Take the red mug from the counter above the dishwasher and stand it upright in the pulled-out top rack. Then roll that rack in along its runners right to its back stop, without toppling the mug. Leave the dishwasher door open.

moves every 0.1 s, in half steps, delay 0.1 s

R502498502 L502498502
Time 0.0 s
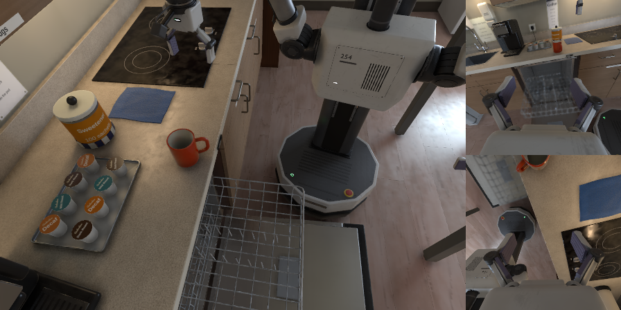C554 R467604401500600500408500540096e508560468 L598615309402511519521521596096e676576366

R502504502 L502504502
R502518502e499520494 L502518502e496522496
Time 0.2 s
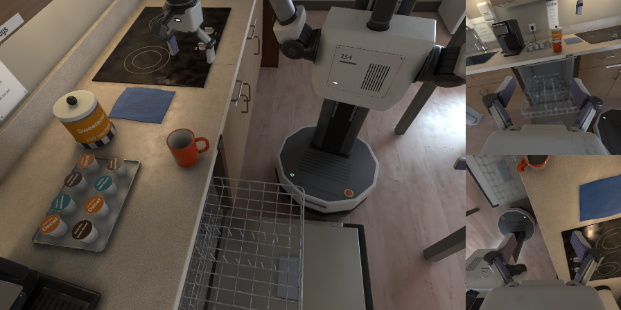C554 R467604401500600500408500540096e508560468 L598615309402511519521521596096e676576366

R500536502e499538494 L500536502e496540496
R500552502e498550496 L500550502e496552496
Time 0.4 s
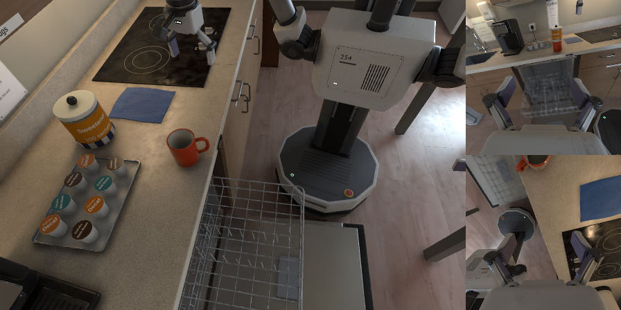C554 R467606401500600500408500540096e508561468 L598618309402511519521521596096e676576366

R500554502e496548498 L500552502e497552494
R502550502e498548498 L502552502e497550494
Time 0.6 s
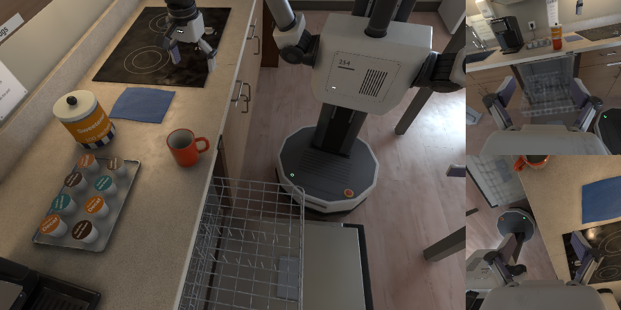C554 R467612401500600500408500540096e508566468 L598623309402511519521521596096e676581366

R502544502e499548494 L502546502e496550496
R502538502e501546492 L502538502e496546498
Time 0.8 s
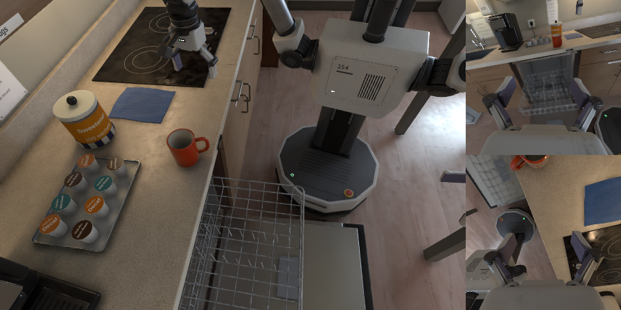C554 R467617401500600500408500540096e507570468 L598628309402511519521521596096e676586365

R502526502e501542490 L502524502e496540502
hold
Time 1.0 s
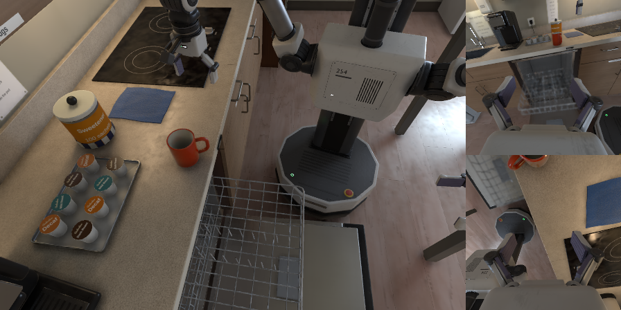C554 R467621401500600500408500540096e507575468 L598632309402511519521521596096e676591365

hold
hold
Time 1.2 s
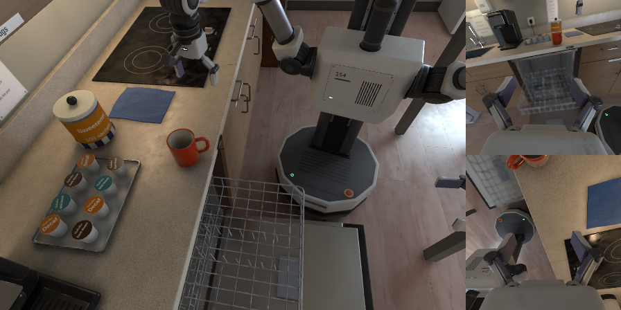C554 R467621401500600500408500540096e508578468 L598633309402511519521521596096e676593366

hold
hold
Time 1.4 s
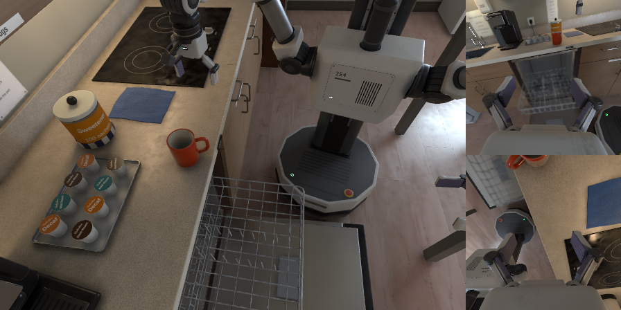C554 R467621401500600500408500540096e508578468 L598632309402511519521521596096e676593366

R495502494496500502500 L500500502
R487506485490498503500
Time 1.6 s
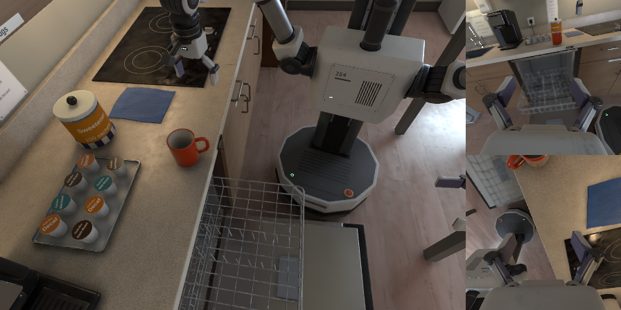C554 R467621401500600500408500540096e508578468 L598633309402511519521521596096e676593366

R477512468481496508500
R468516453473494512475
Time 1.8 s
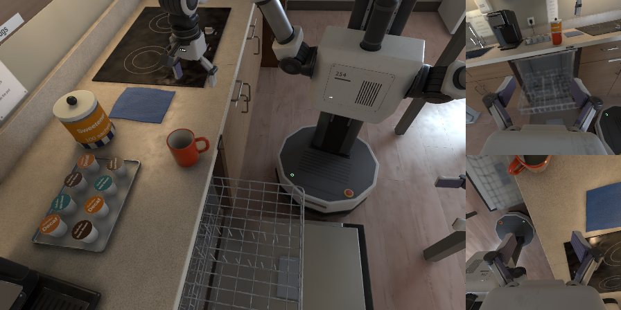C554 R465622399499600496408500540096e507578468 L598633309402511519521521596096e676593366

R459520440467494513500
R457520436465494513460
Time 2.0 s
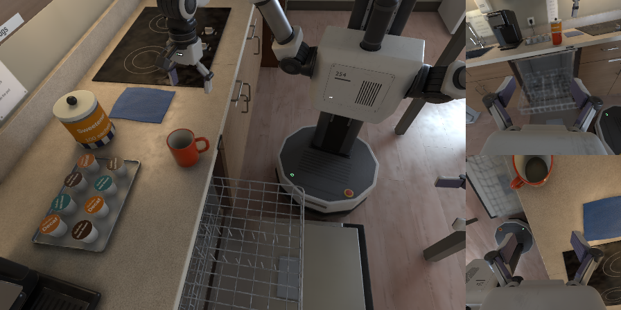C554 R462624393495599487407500538089e506578468 L598633309402511519521521596096e676593366

R457520436463494513462
R459518440465494513500
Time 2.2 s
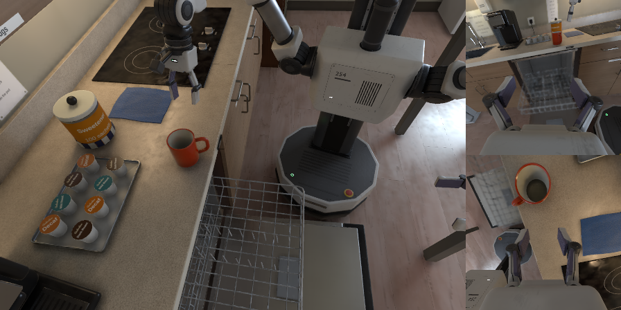C554 R457626387491597475407501536047e504580468 L598633309402511519521521596096e676593366

R466516451469494513500
R473512462475496512500
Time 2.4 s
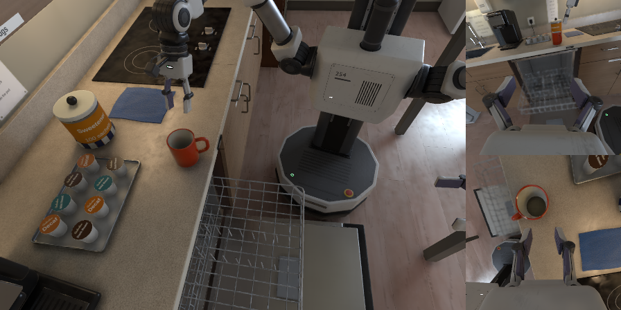C554 R453628381488593464406501534042e502581468 L598633309402511519521521596096e676593366

R482506474481498508500
R489502483488498505500
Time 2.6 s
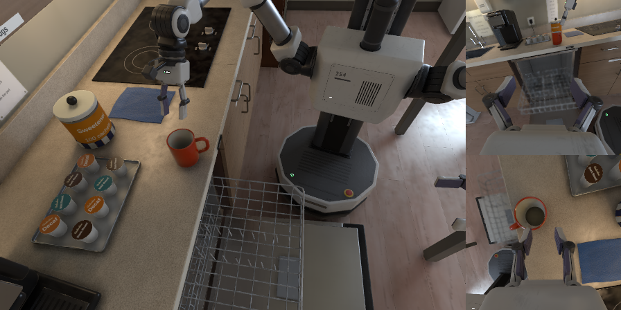C554 R451629377485589457405500533042e500582468 L598633309402511519521521596096e676593366

hold
hold
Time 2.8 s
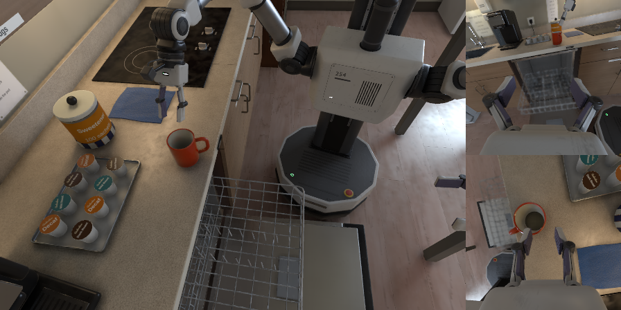C554 R450630376485588454405500532042e499582468 L598633309402511519521521596096e676593366

R500498502
hold
hold
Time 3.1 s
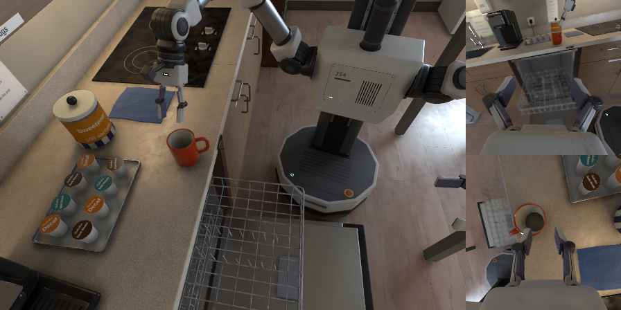C554 R450630376485587454405500532042e499582468 L598633309402511519521521596096e676593366

R502500502
R502502500
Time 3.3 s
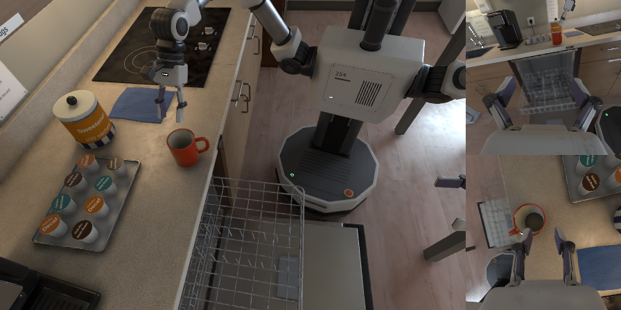C554 R450630376485587454405500532042e499582468 L598633309402511519521521596096e676593366

R499512494
R495526488
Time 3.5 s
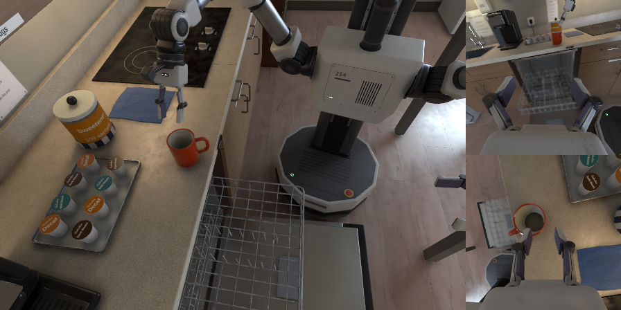C554 R450630375485587454405500532042e499582468 L598633309402511519521521596096e676593366

R492544477
R489558469
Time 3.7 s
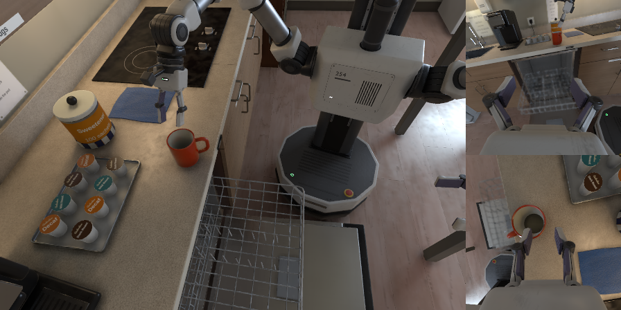C554 R449633374485587454405500532042e498583467 L598633309402511519521521596096e676593366

R487560467
R488554473
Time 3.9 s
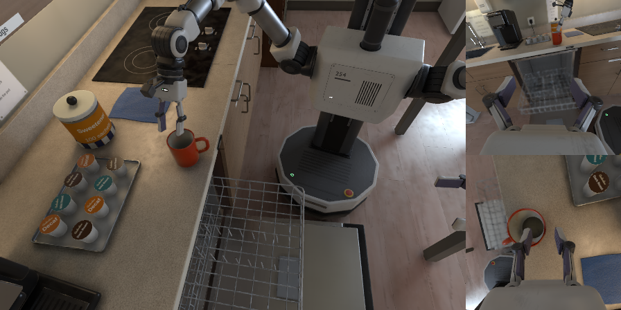C554 R448639370485588454405500532042e497584464 L598633309402511519521521596096e676593366

R494536481
R497522490
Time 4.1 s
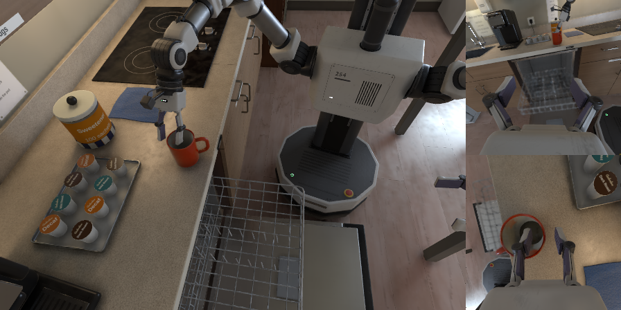C554 R446645367485588454405500532042e495586460 L598633309402511519521521596096e676593366

R500508496
hold
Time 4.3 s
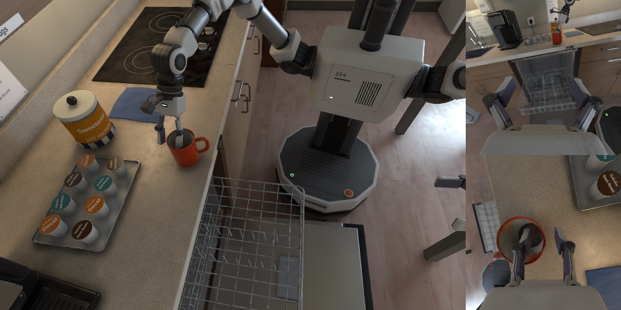C554 R446646366485587454405500532042e495587459 L598633309402511519521521596096e676593366

hold
R502498502500500500460
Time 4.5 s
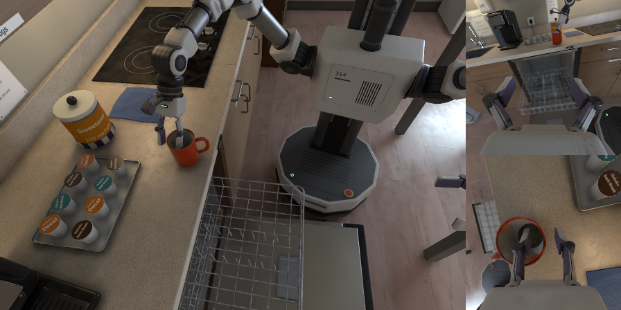C554 R446647366485587454405500532042e495587459 L598633309402511519521521596096e676593366

R502498502500500500460
R502498502500500500460
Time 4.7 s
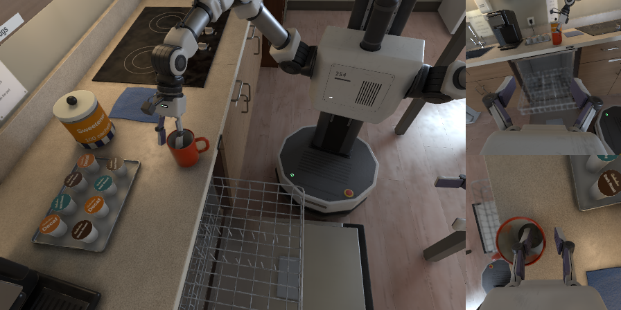C554 R446647366485587454405500532035e495587459 L598633309402511519521521596096e676593366

hold
hold
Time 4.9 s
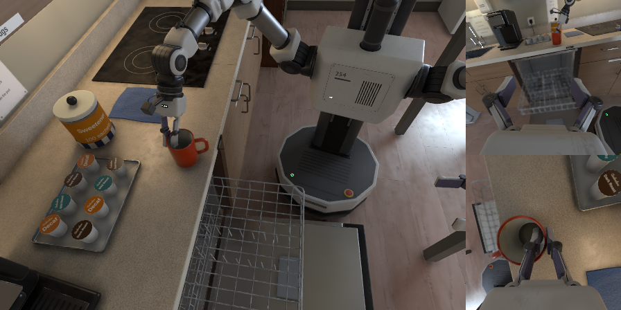C554 R446647366485587454405500532010e495587459 L598633309402511519521521596096e676593366

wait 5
R502496504
hold
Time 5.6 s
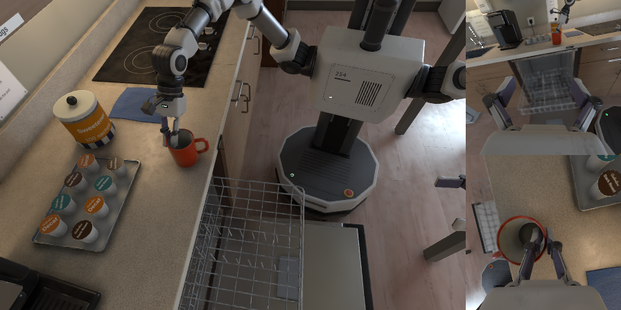C554 R446647366484587454405500532010e495587459 L598633309402511519521521596096e676593366

hold
hold
R506488502
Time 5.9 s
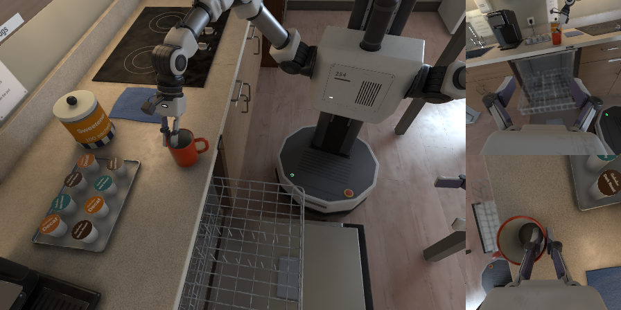C554 R446647367484588454405500532010e495587459 L598633309402511519521521596096e676593366

R508478501
R512464501
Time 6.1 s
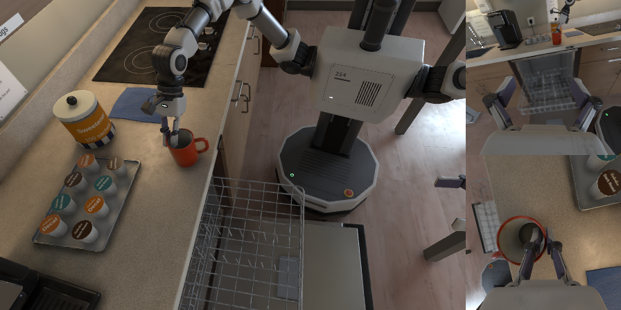C554 R446646367484588454405500532010e495587459 L598633309402511519521521596096e676593366

R516456499
R516458499
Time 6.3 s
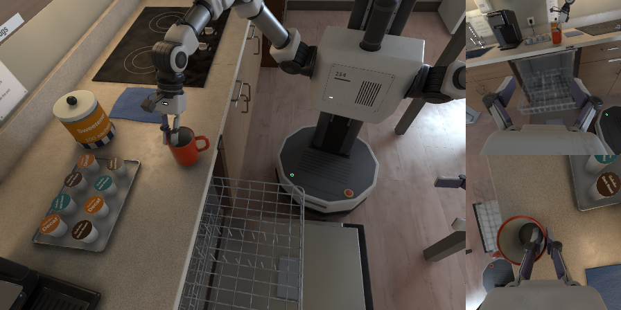C554 R447644366485588454405500532010e496586459 L598633309402511519521521596096e676593366

R512468501
R506482502
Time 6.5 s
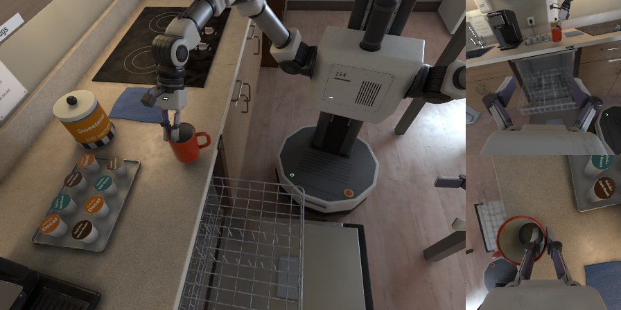C554 R449639366484588454405500532010e498585459 L598633309402511519521521596096e676593366

hold
hold
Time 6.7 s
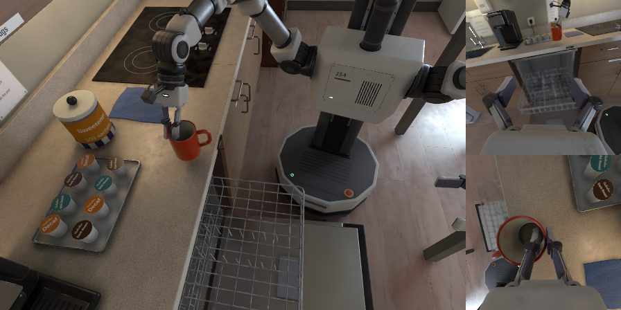C554 R449638366484588454405500532010e499584459 L598633309402511519521521596096e676593366

hold
R512496501
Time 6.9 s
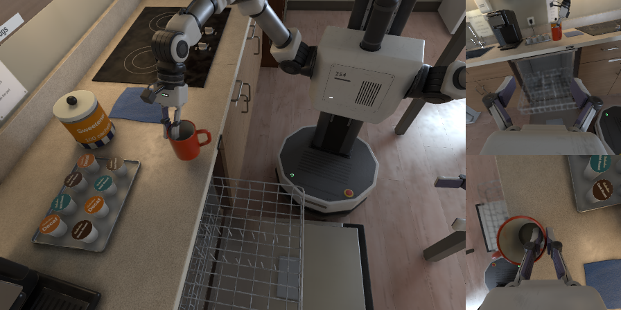C554 R449638366484587454405500532010e499584459 L598633309402511519521521596096e676593366

R526496500
R552494498
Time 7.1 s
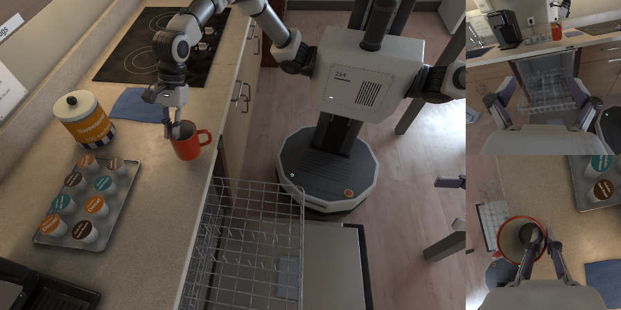C554 R450638366484587454405500532010e499584459 L598633309402511519521521596096e676593366

R576494498500500498500
R601494496
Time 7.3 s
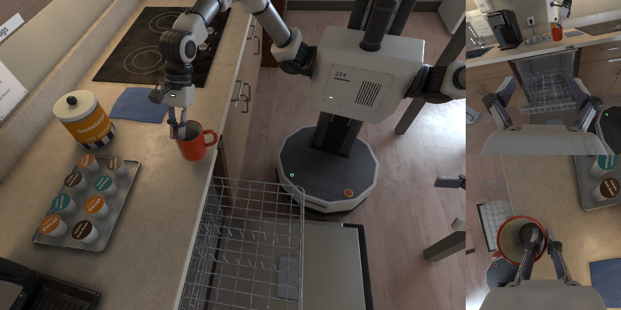C554 R455638366484587454405500532010e501583459 L598633309402511519521521596096e676593366

R615498495500496498500
R619508494500494498500
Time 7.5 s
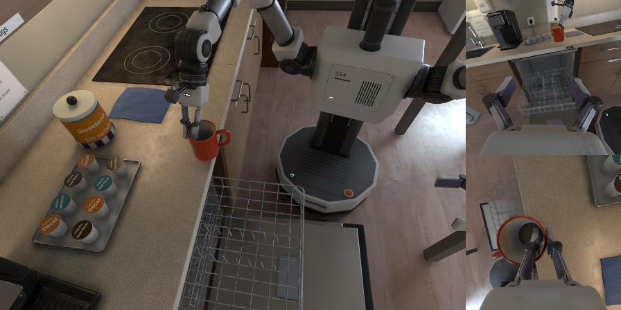C554 R465637365484587454405500532010e507579460 L598633309402511519521521596096e676593366

R617522494500492498500
R609542493500488498500
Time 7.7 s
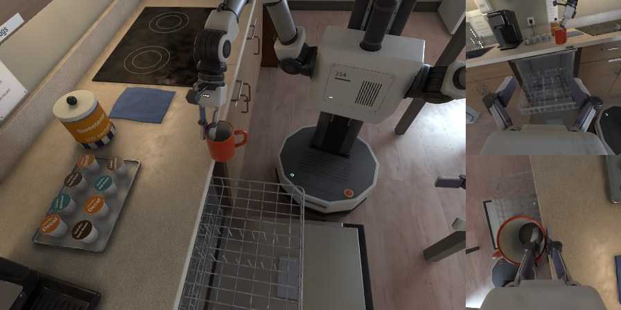C554 R477639364485587454405499530010e515576460 L598633309402511519521521596096e676593366

R599560494500486498500
R583580495498484498500
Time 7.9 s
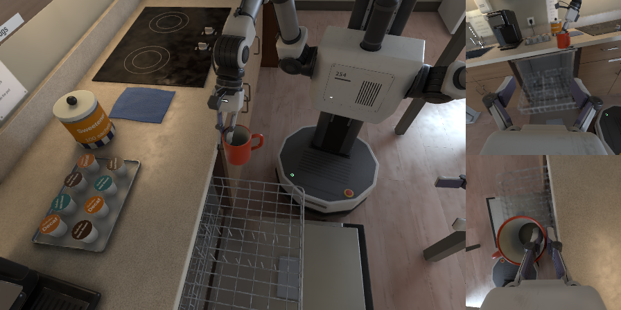C554 R487643363486588454404499527010e523573459 L598633309402511519521521596096e676593366

R567594495498484496500
R547606496500482496500
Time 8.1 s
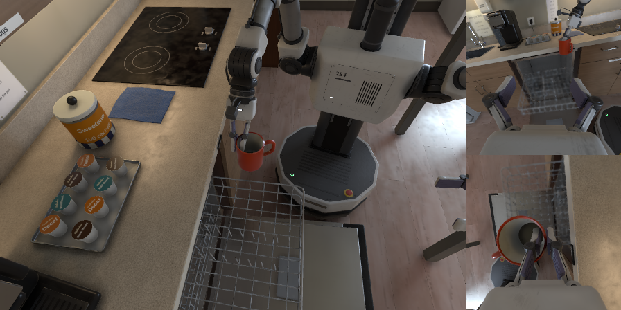C554 R495652362488587452402499522010e529573456 L598633309402511519521521596096e676593366

R532612497500480498500
R518616497500480498500
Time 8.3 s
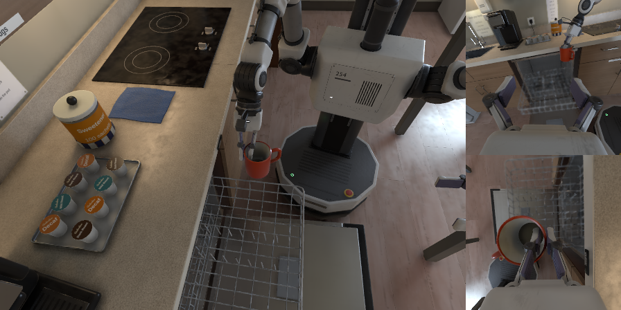C554 R499662361492587452401500516010e530573452 L598633309402511519521521596096e676593366

R508616497500482498500
R504616496500482498500
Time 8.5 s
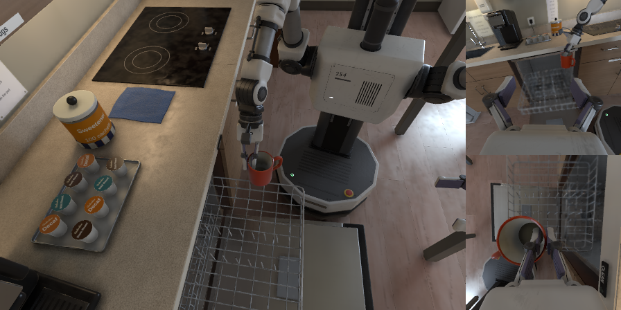C554 R501674361495587452400500510010e528576446 L598633309402511519521521596096e676593366

R504618496500482500500
R504616498500482500500
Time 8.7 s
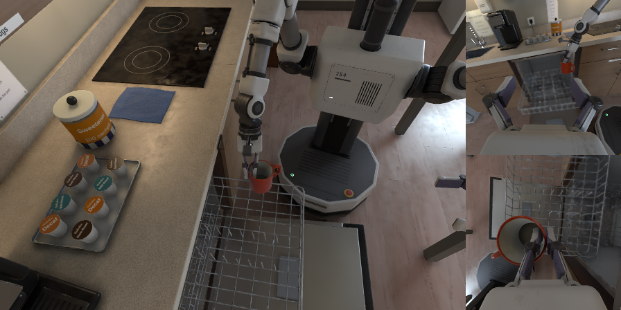C554 R501686360498587452400500504010e524580439 L598633309402511519520521596096e676593366

R504614500500484500500
R502612500500486498500
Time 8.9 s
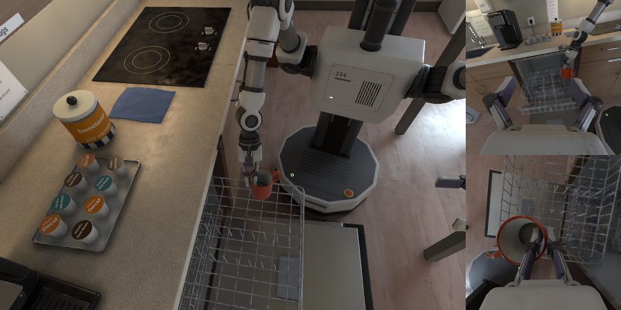C554 R502697360501588452400500498010e519585432 L598633309402511519520521596096e676593366

R504614500500486498500
R504616500498488500500
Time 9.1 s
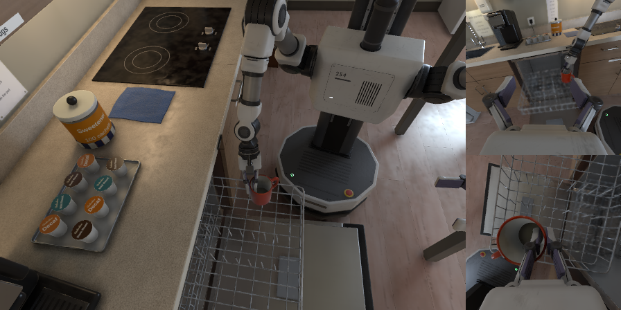C554 R502708359503588452400500494010e515591426 L598633309402511519520521596096e676593366

R506616500498490500500
R504612502
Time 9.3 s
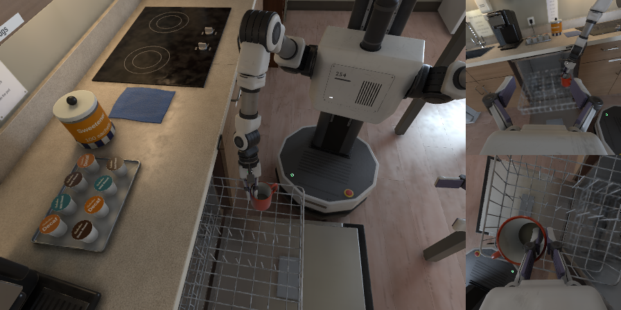C554 R502719359505588452401500490010e512599420 L598633309402511519520521596096e676593366

R504602504500496500500
R502584504
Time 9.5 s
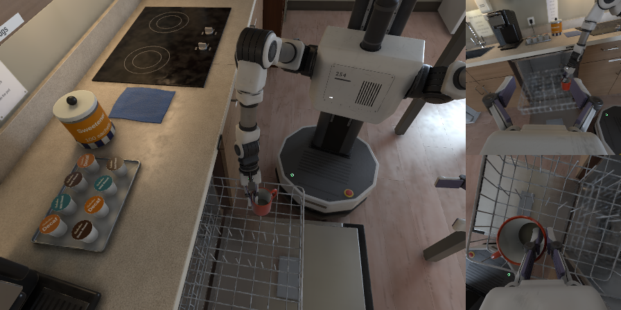C554 R503730359506588452401500488010e509607413 L598633309402511519520521596096e676593366

R504568504
R502546502
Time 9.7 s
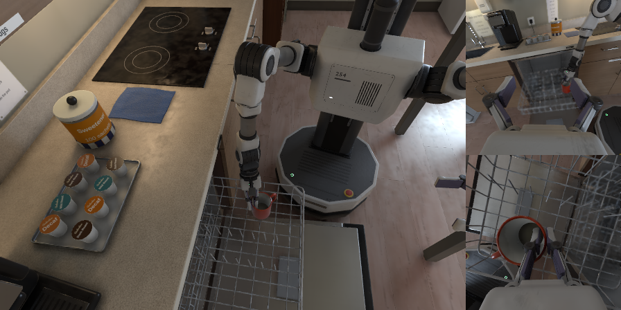C554 R503738359506588452401500487010e507614409 L598633309402511519520521596096e676593366

R502530504
R502516504
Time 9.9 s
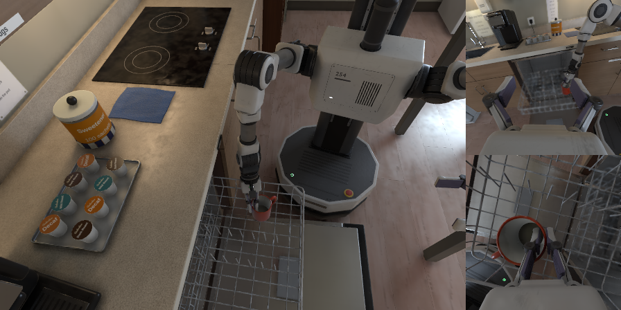C554 R503743359506588452401500487010e507619406 L598633309402511519521521596096e676593366

R502510504
R500506502
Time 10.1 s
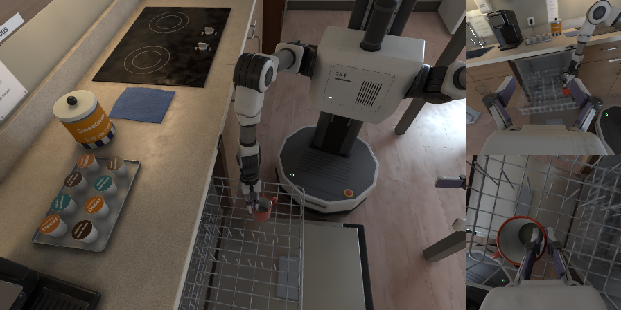C554 R503745359506588452401500487010e507621405 L598633309402511519521521596096e676593366

hold
hold
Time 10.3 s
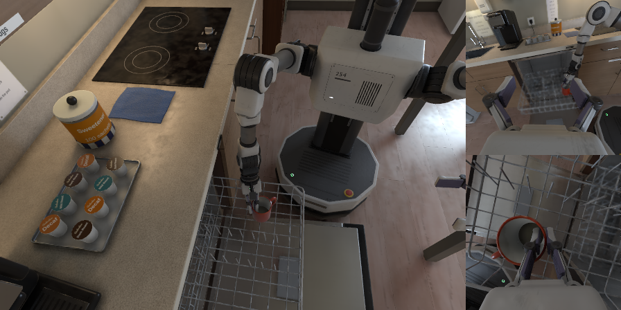C554 R503745359506588452401500487010e506621405 L598633309402511519521521596096e676593366

R500498502
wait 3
R500498502500500500520
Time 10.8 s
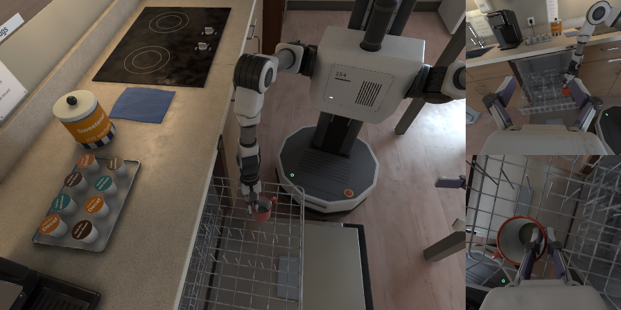C554 R503745359506588452401500487010e506621405 L598633309402511519521521596096e676593366

R500500502
hold
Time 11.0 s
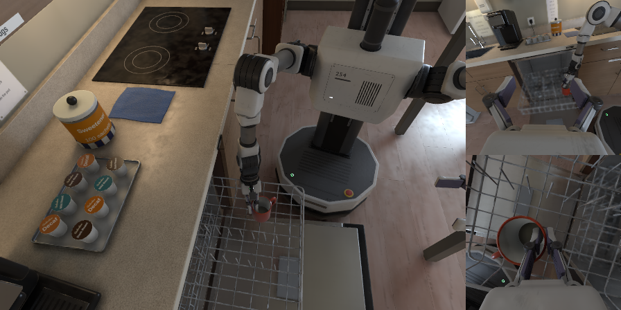C554 R503745359506588452401500487016e506621405 L598633309402511519521521596096e676593366

hold
hold
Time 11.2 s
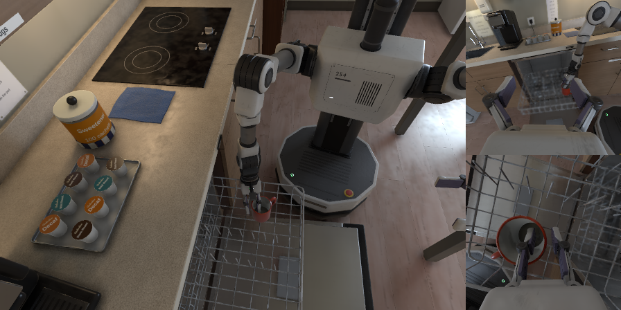C554 R503745359506588452401500487030e506622405 L598633309402511519521521596096e676593366

R502490504
R501476508
R503450512
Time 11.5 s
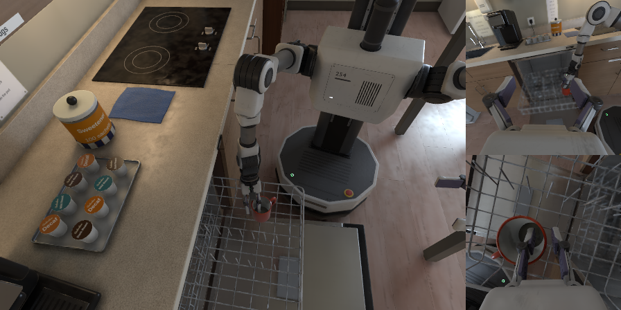C554 R503745359506588452401500487030e506621405 L598633309402511519521521596096e676593366

R505422514
R527422492500502496500
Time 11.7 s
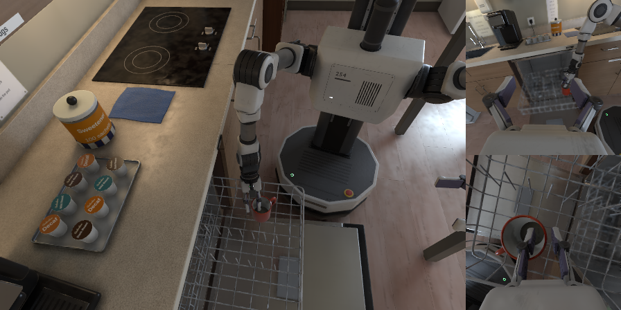C554 R503741360506588452401500487030e507617407 L598633309402511519521521596096e676593366

R556452458505508492500
R572484434509516489500
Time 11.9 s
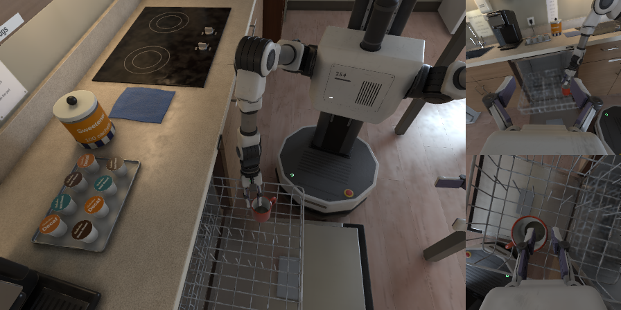C554 R505732360506587452401501488030e510610411 L598633309402511519521521596096e676593366

R570498432511524483470
R561500443514530477500
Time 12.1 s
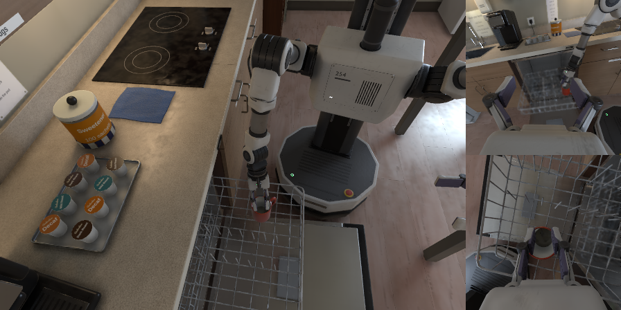C554 R512730353507589454400504493030e521609406 L598633309402511519521521596096e676593366

R552500452514532475500
R548500458514532475500
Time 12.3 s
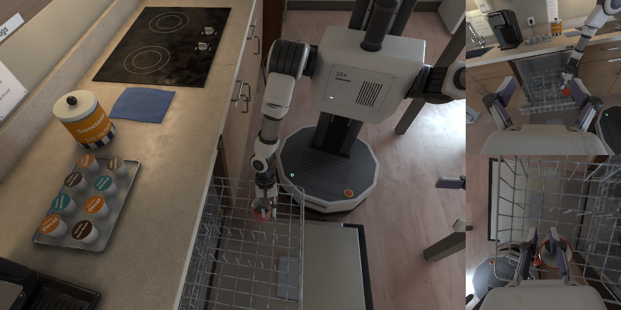C554 R518730347509590458401511503012e530611402 L598633309402511519521521596096e676593366

R545500460514532475500
R541500461514532475500
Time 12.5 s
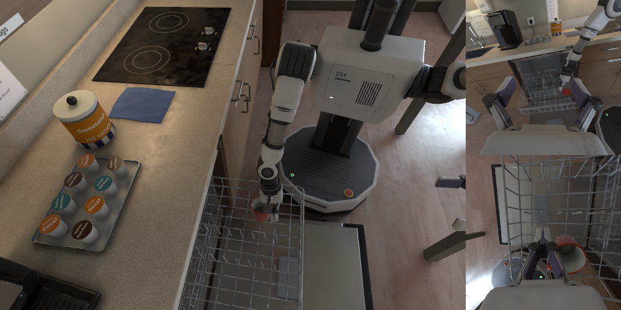C554 R523730343511592461403518514000e534613400 L598633309402511519521521596096e676593366

R539500463514532475500
R539500463514532475500
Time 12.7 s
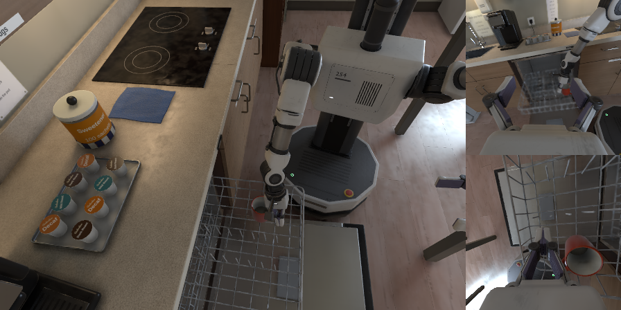C554 R527731339515592465407525526000e537615398 L598633309402511519521521596096e676593366

R539500463514532475500
R541500463514532475500
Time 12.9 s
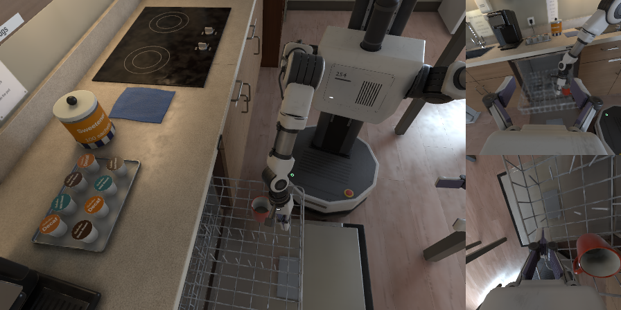C554 R531731335519593468412530537000e539617397 L598633309402511519521521596096e676593366

R541498461514534475500
R545500460514532475500
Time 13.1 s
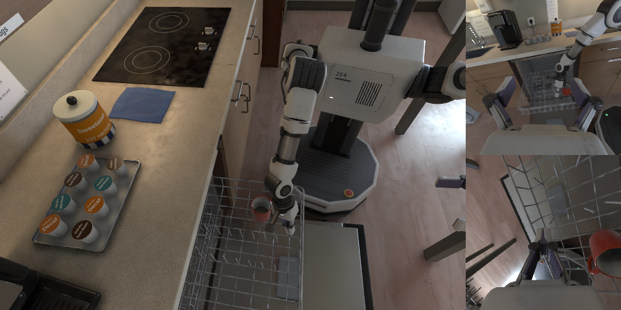C554 R535731331523593470419535548000e540620395 L598633309402511519520521596096e676593366

R548500454514532477500
R552508448514532477500
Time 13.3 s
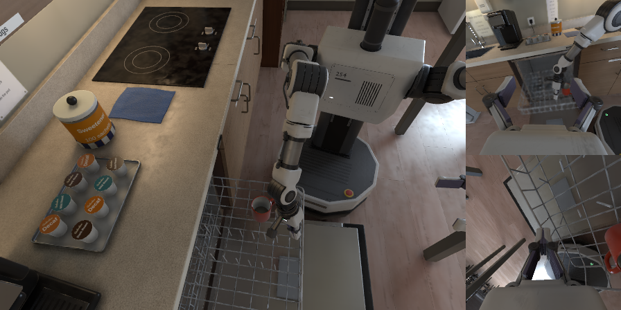C554 R540731327527592473428538558000e542623393 L598633309402511519521521596096e676593366

R559518443514530477500
R552542450510524481500
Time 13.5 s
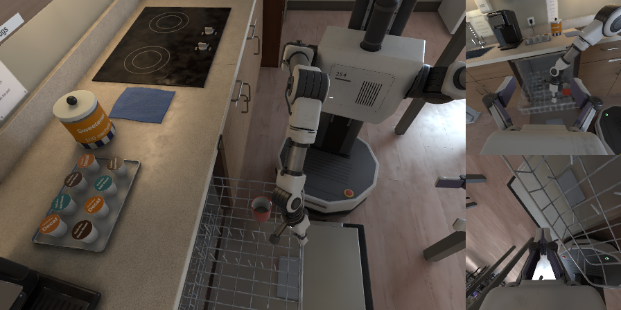C554 R545732322531592474438540568000e543627391 L598633309402511519520521596096e676593366

R537562465505514488500
R520566482
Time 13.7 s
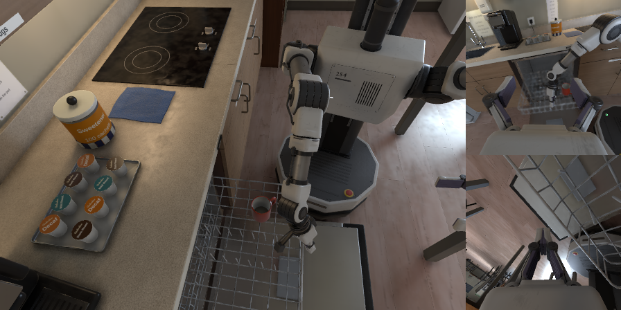C554 R550735316535591476447540575000e544635389 L598633309402511519520521596096e676593366

R508550495498502498500
R502528500
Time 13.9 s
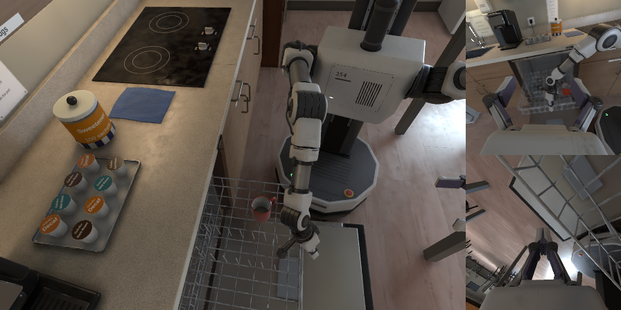C554 R553742314536590476449540576000e543642387 L598633309402511519520521596096e676593366

hold
hold
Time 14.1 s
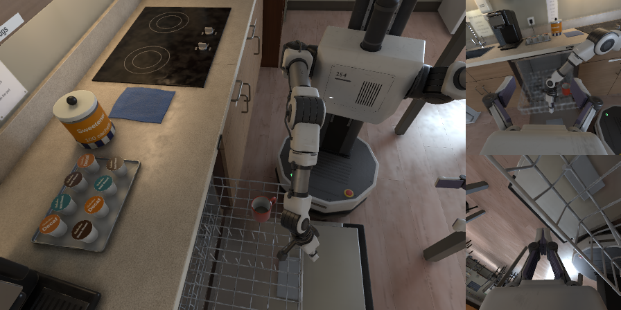C554 R553745313536590476450541576000e543645386 L598633309402511519521521596096e676593366

hold
hold
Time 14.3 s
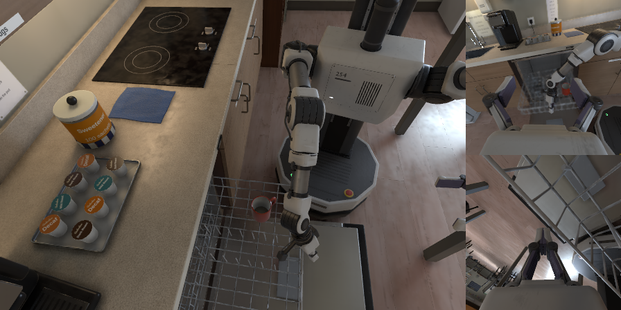C554 R553746313536590475450541576000e543645386 L598633309402511519521521596096e676593366

hold
R498498504
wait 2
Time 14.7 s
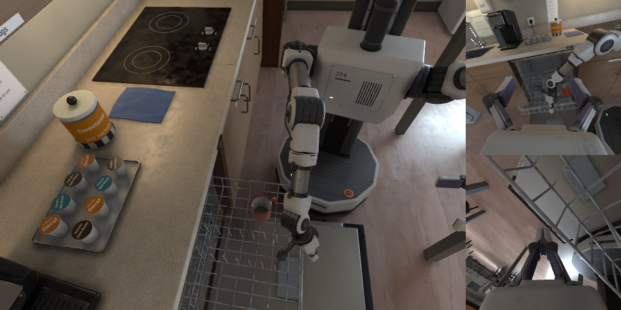C554 R553746313536590475450541576000e543645386 L598633309402511519521521596096e676593366

hold
R492496503500500502500
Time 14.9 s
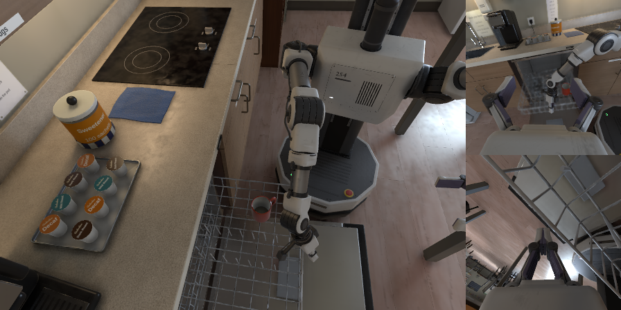C554 R553746313536590475450541576000e543645386 L598633309402511519521521596096e676593366

R481496506502502504500
R463496509501504510500
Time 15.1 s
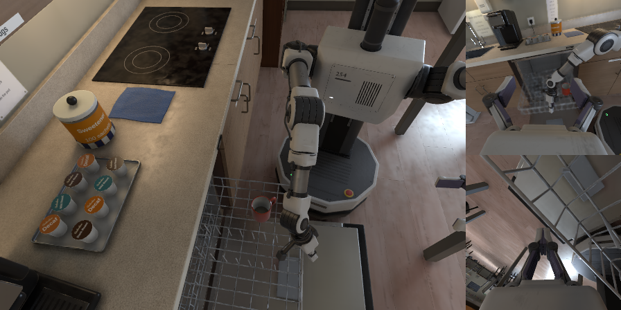C554 R552746313535590475450541576000e543645386 L598633309402511519521521596096e676593366

R445498511503506514500
R425498514504508520500
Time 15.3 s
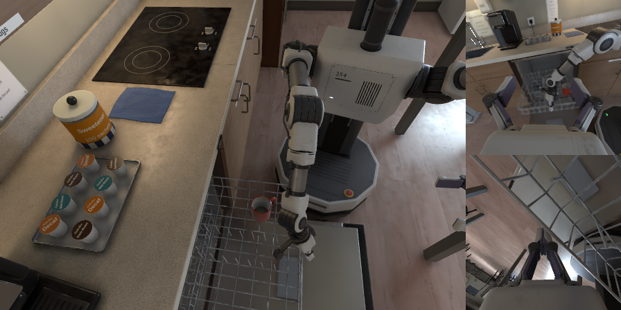C554 R548746314532592475449538577000e542644387 L598633309402511519521521596096e676593366

R408498518504510524500
R400498520506510529500
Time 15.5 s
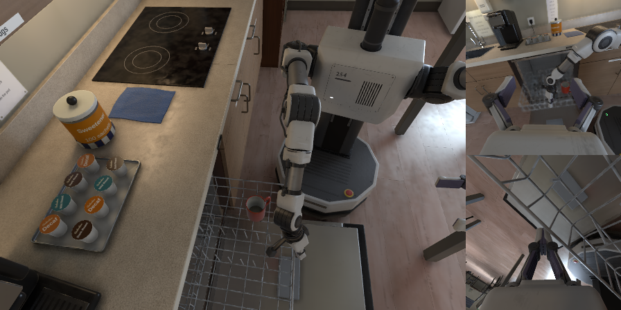C554 R541746315525594476449533579000e540643387 L598633309402511519521521596096e676593366

R394496521506510529500
R394496519505510531500
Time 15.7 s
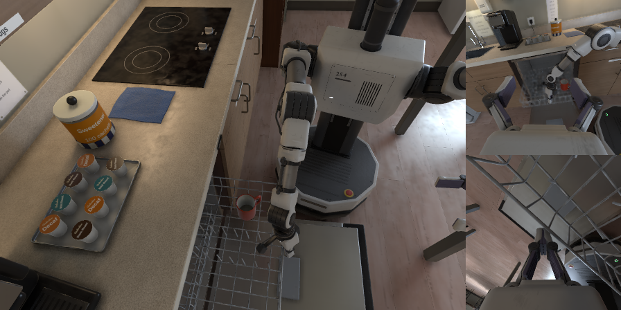C554 R531745317515596477449527581000e537641388 L598633309402511519521521596096e676593366

R392496521505512531500
R394498519507512531500
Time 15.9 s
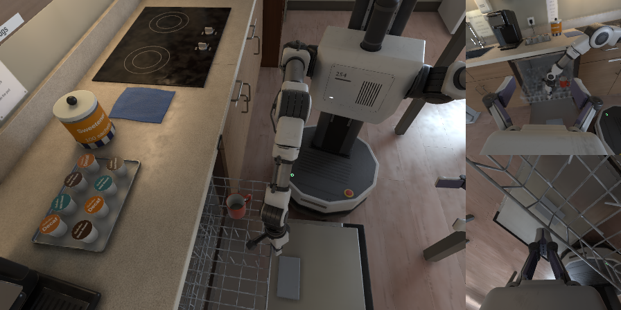C554 R520745319505598478449521584000e533640388 L598633309402511519521521596096e676593366

R394498519507512531500
R394500519507512533500
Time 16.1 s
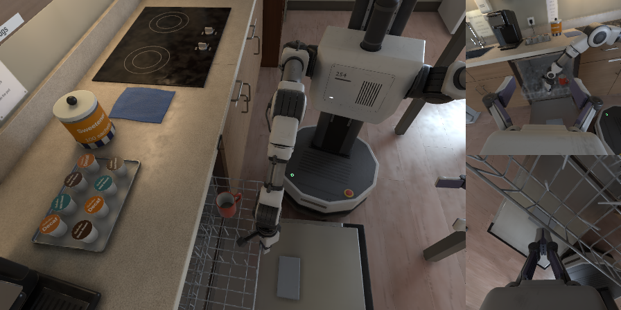C554 R510745321495598481451514586000e530640389 L598633309402511519521521596096e676593366

R394498519505512533500
R394498519505512533500
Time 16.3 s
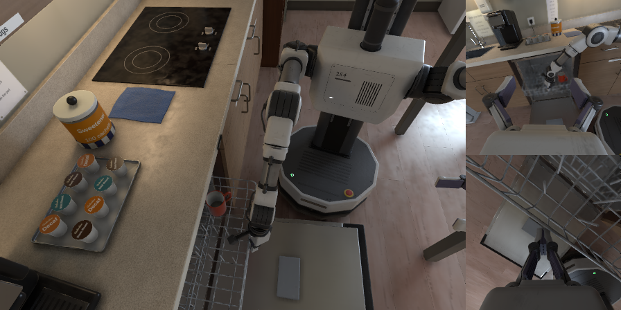C554 R500745322484597484453507588000e527641390 L598633309402511519521521596096e676593366

R394498519505512533500
R396500521507512533500
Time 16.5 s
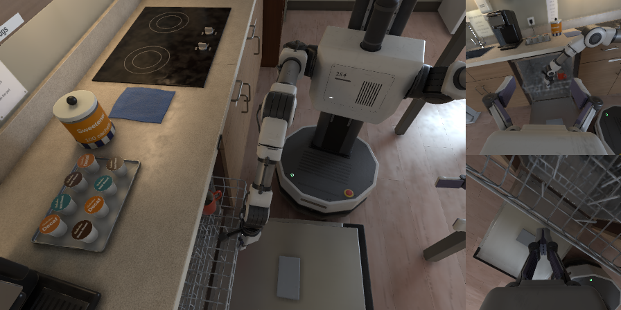C554 R489745324473595486456501590000e524643390 L598633309402511519521521596096e676593366

R396498519505512533500
R400498518505510531500
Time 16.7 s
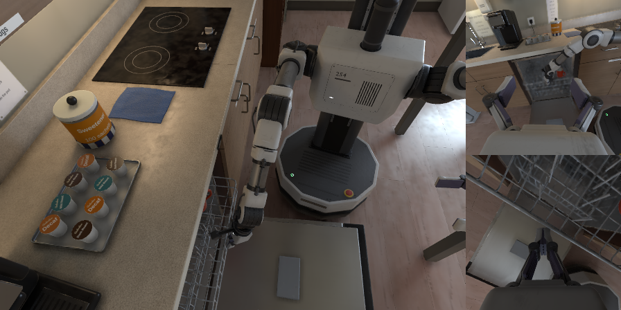C554 R479745326463592489460495592000e521646390 L598633309402511519521521596096e676593366

R406498516506510529500
R416500515506510527500
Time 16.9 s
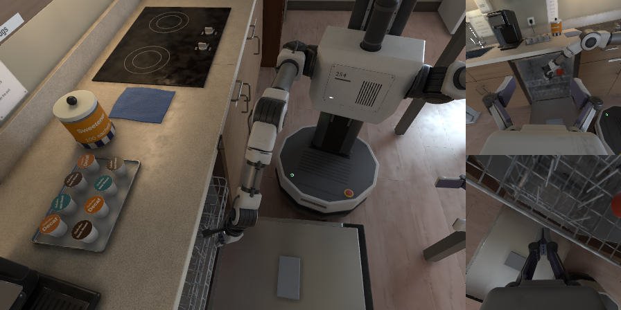C554 R469745327454589492464489593000e517649391 L598633309402511519521521596096e676593366

R423500514504508524500
R433500514502508520500
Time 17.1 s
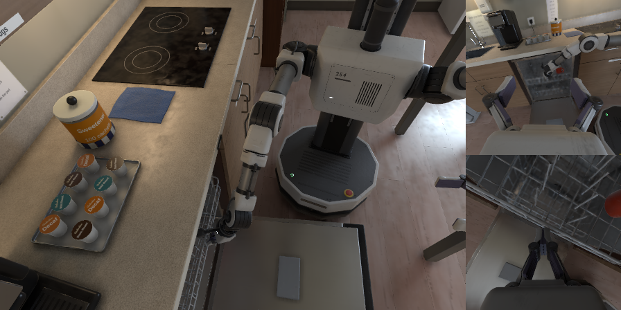C554 R461745328447585496468485594000e515654391 L598633309402511519521521596096e676593366

R441500513503506518500
R451500512503506516500
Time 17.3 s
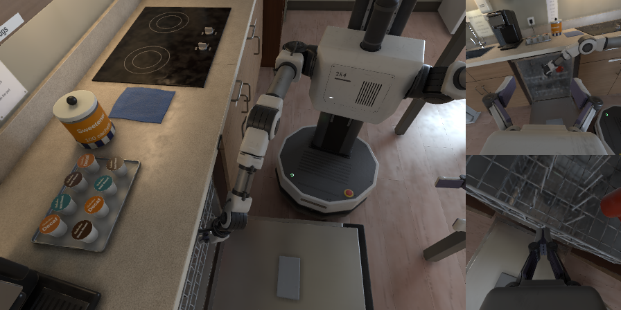C554 R455746329442581498471482594000e513658392 L598633309402511519521521596096e676593366

R457500510503504514500
R465498507501504512500
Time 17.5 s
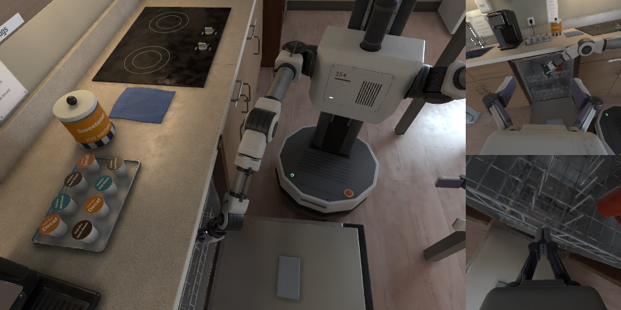C554 R450746330438578500474479594000e511662392 L598633309402511519521521596096e676593366

R473498506501502508500
R482498504501502506500
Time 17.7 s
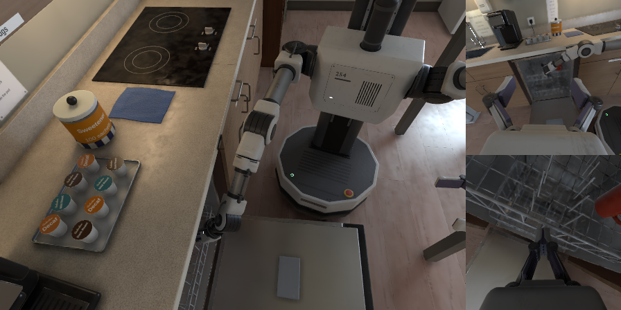C554 R447746330435576501476478595000e510665393 L598633309402511519521521596096e676593366

R489498507
R490498505
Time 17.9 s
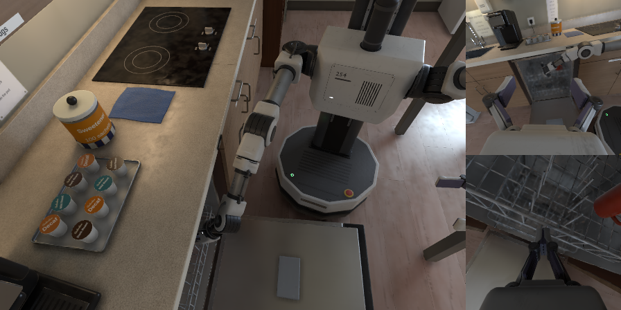C554 R446746330434575502477477595000e510667393 L599633309402511519520521596096e677593366

hold
L498498504
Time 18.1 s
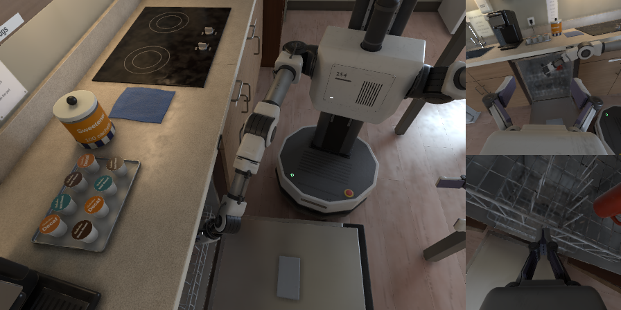C554 R446746330434575502477477595000e510668393 L599633309402511519520521596096e677593366

hold
hold
R504494502
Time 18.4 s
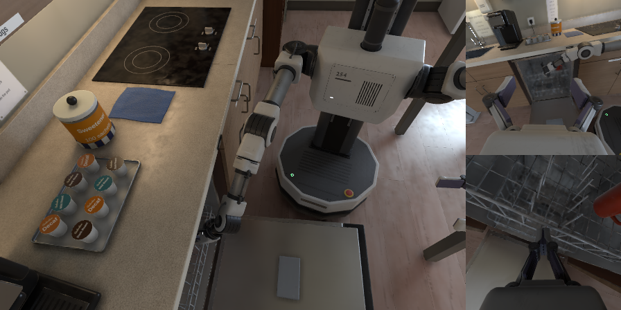C554 R446746330434575502477477595000e510668393 L599633309402511519521521596096e676593366

R522488500498500500540
R559478495498500496540
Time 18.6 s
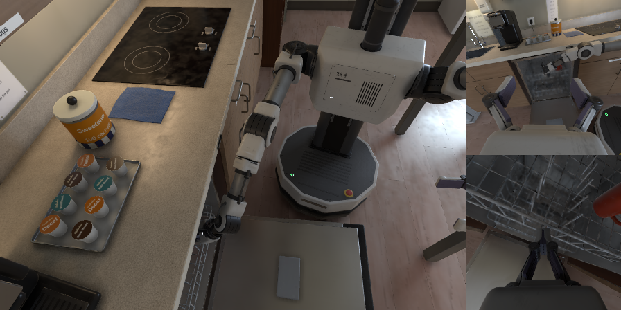C554 R446746330434575502477477595000e510667393 L598633309402511519521521596096e676593366

R591470487499498492540
R612464483499498490540 L502498502
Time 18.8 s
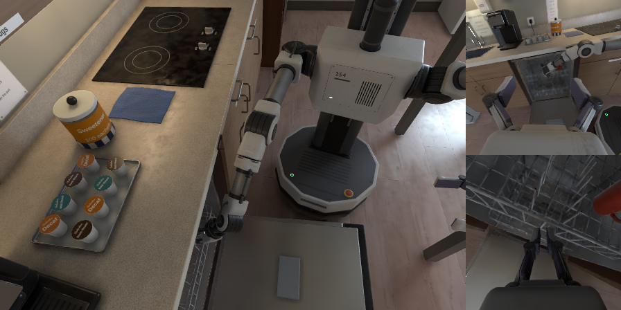C554 R450744330434575502477478595023e512663392 L598633309402511519521521596096e676593366

R618464482501500488540 L502498502
R616466485501502488540 L498498502
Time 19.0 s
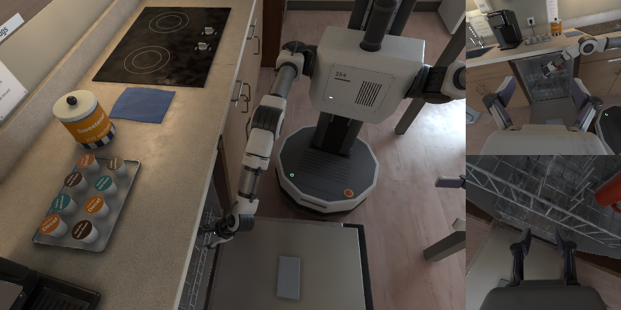C554 R461741328437577501475479595054e517656390 L598633309402511519521521596096e677593366

R607468487501500488519
R581474491499500490500
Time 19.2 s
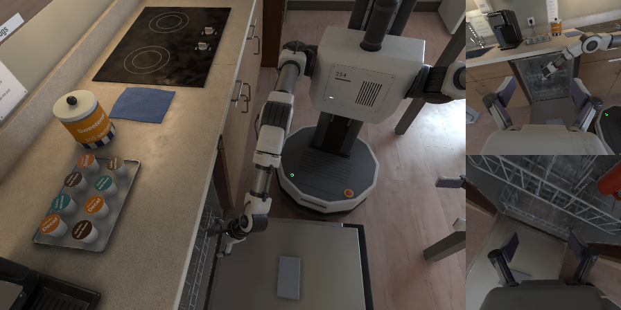C554 R472738326439579501475480595094e524650389 L598633309402511519521521596096e677593366

R555482492
R528492498
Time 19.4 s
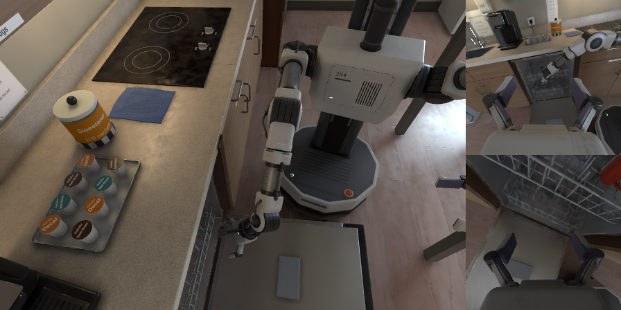C554 R481735325442581501474481595096e529646388 L598633309402511519521521596096e676593366

hold
R502498502500500498500
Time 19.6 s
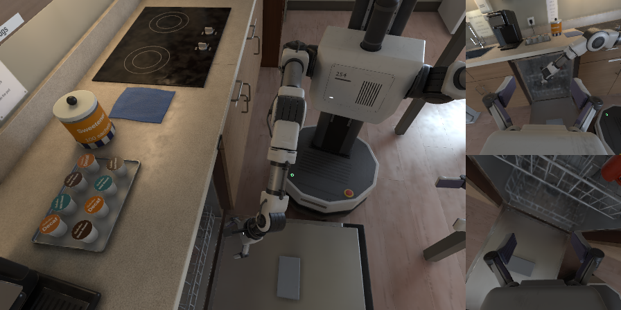C554 R484734324442582501474481595096e531645388 L598633309402511519521521596096e676593366

hold
L500498504
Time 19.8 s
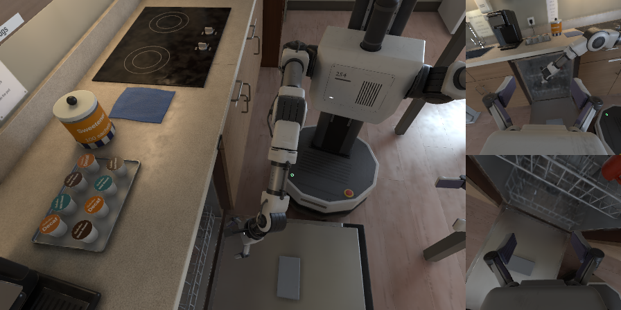C554 R484734324443582501474481595096e531645388 L598633309402511519521521596096e676593366

hold
hold
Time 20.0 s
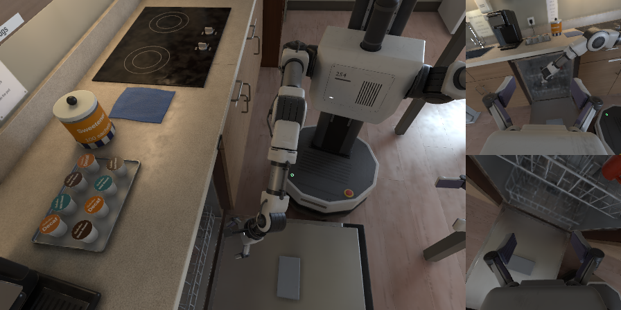C554 R484734324443582501474481595096e531645388 L598633309402511519521521596096e676593366

hold
hold
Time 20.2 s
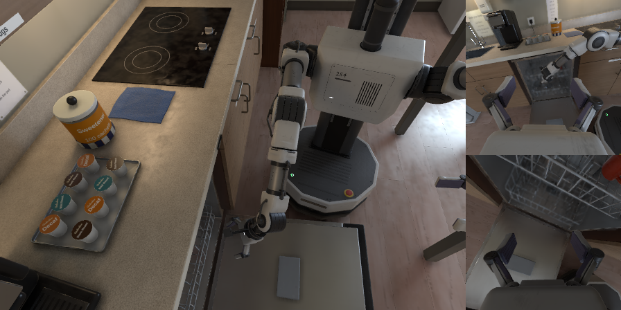C554 R484734324443582501474481595096e531645388 L598633309402511519521521596096e676593366

hold
hold
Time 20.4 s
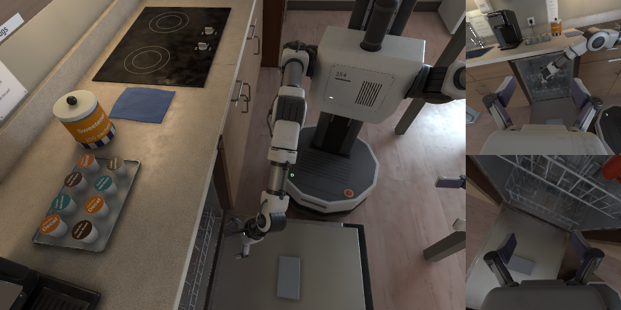C554 R484734324443582501474481595096e531645388 L598633309402511519521521596096e676593366

hold
hold
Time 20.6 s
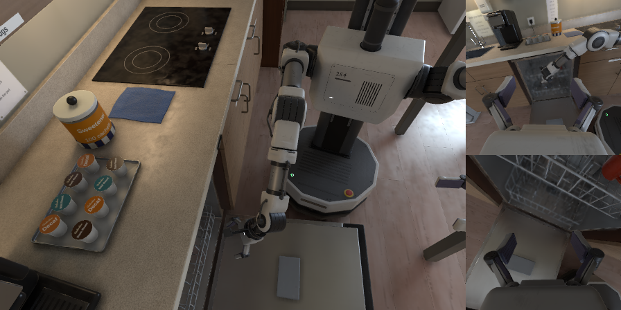C554 R484734324443582501474481595096e531645388 L598633309402511519521521596096e676593366

done
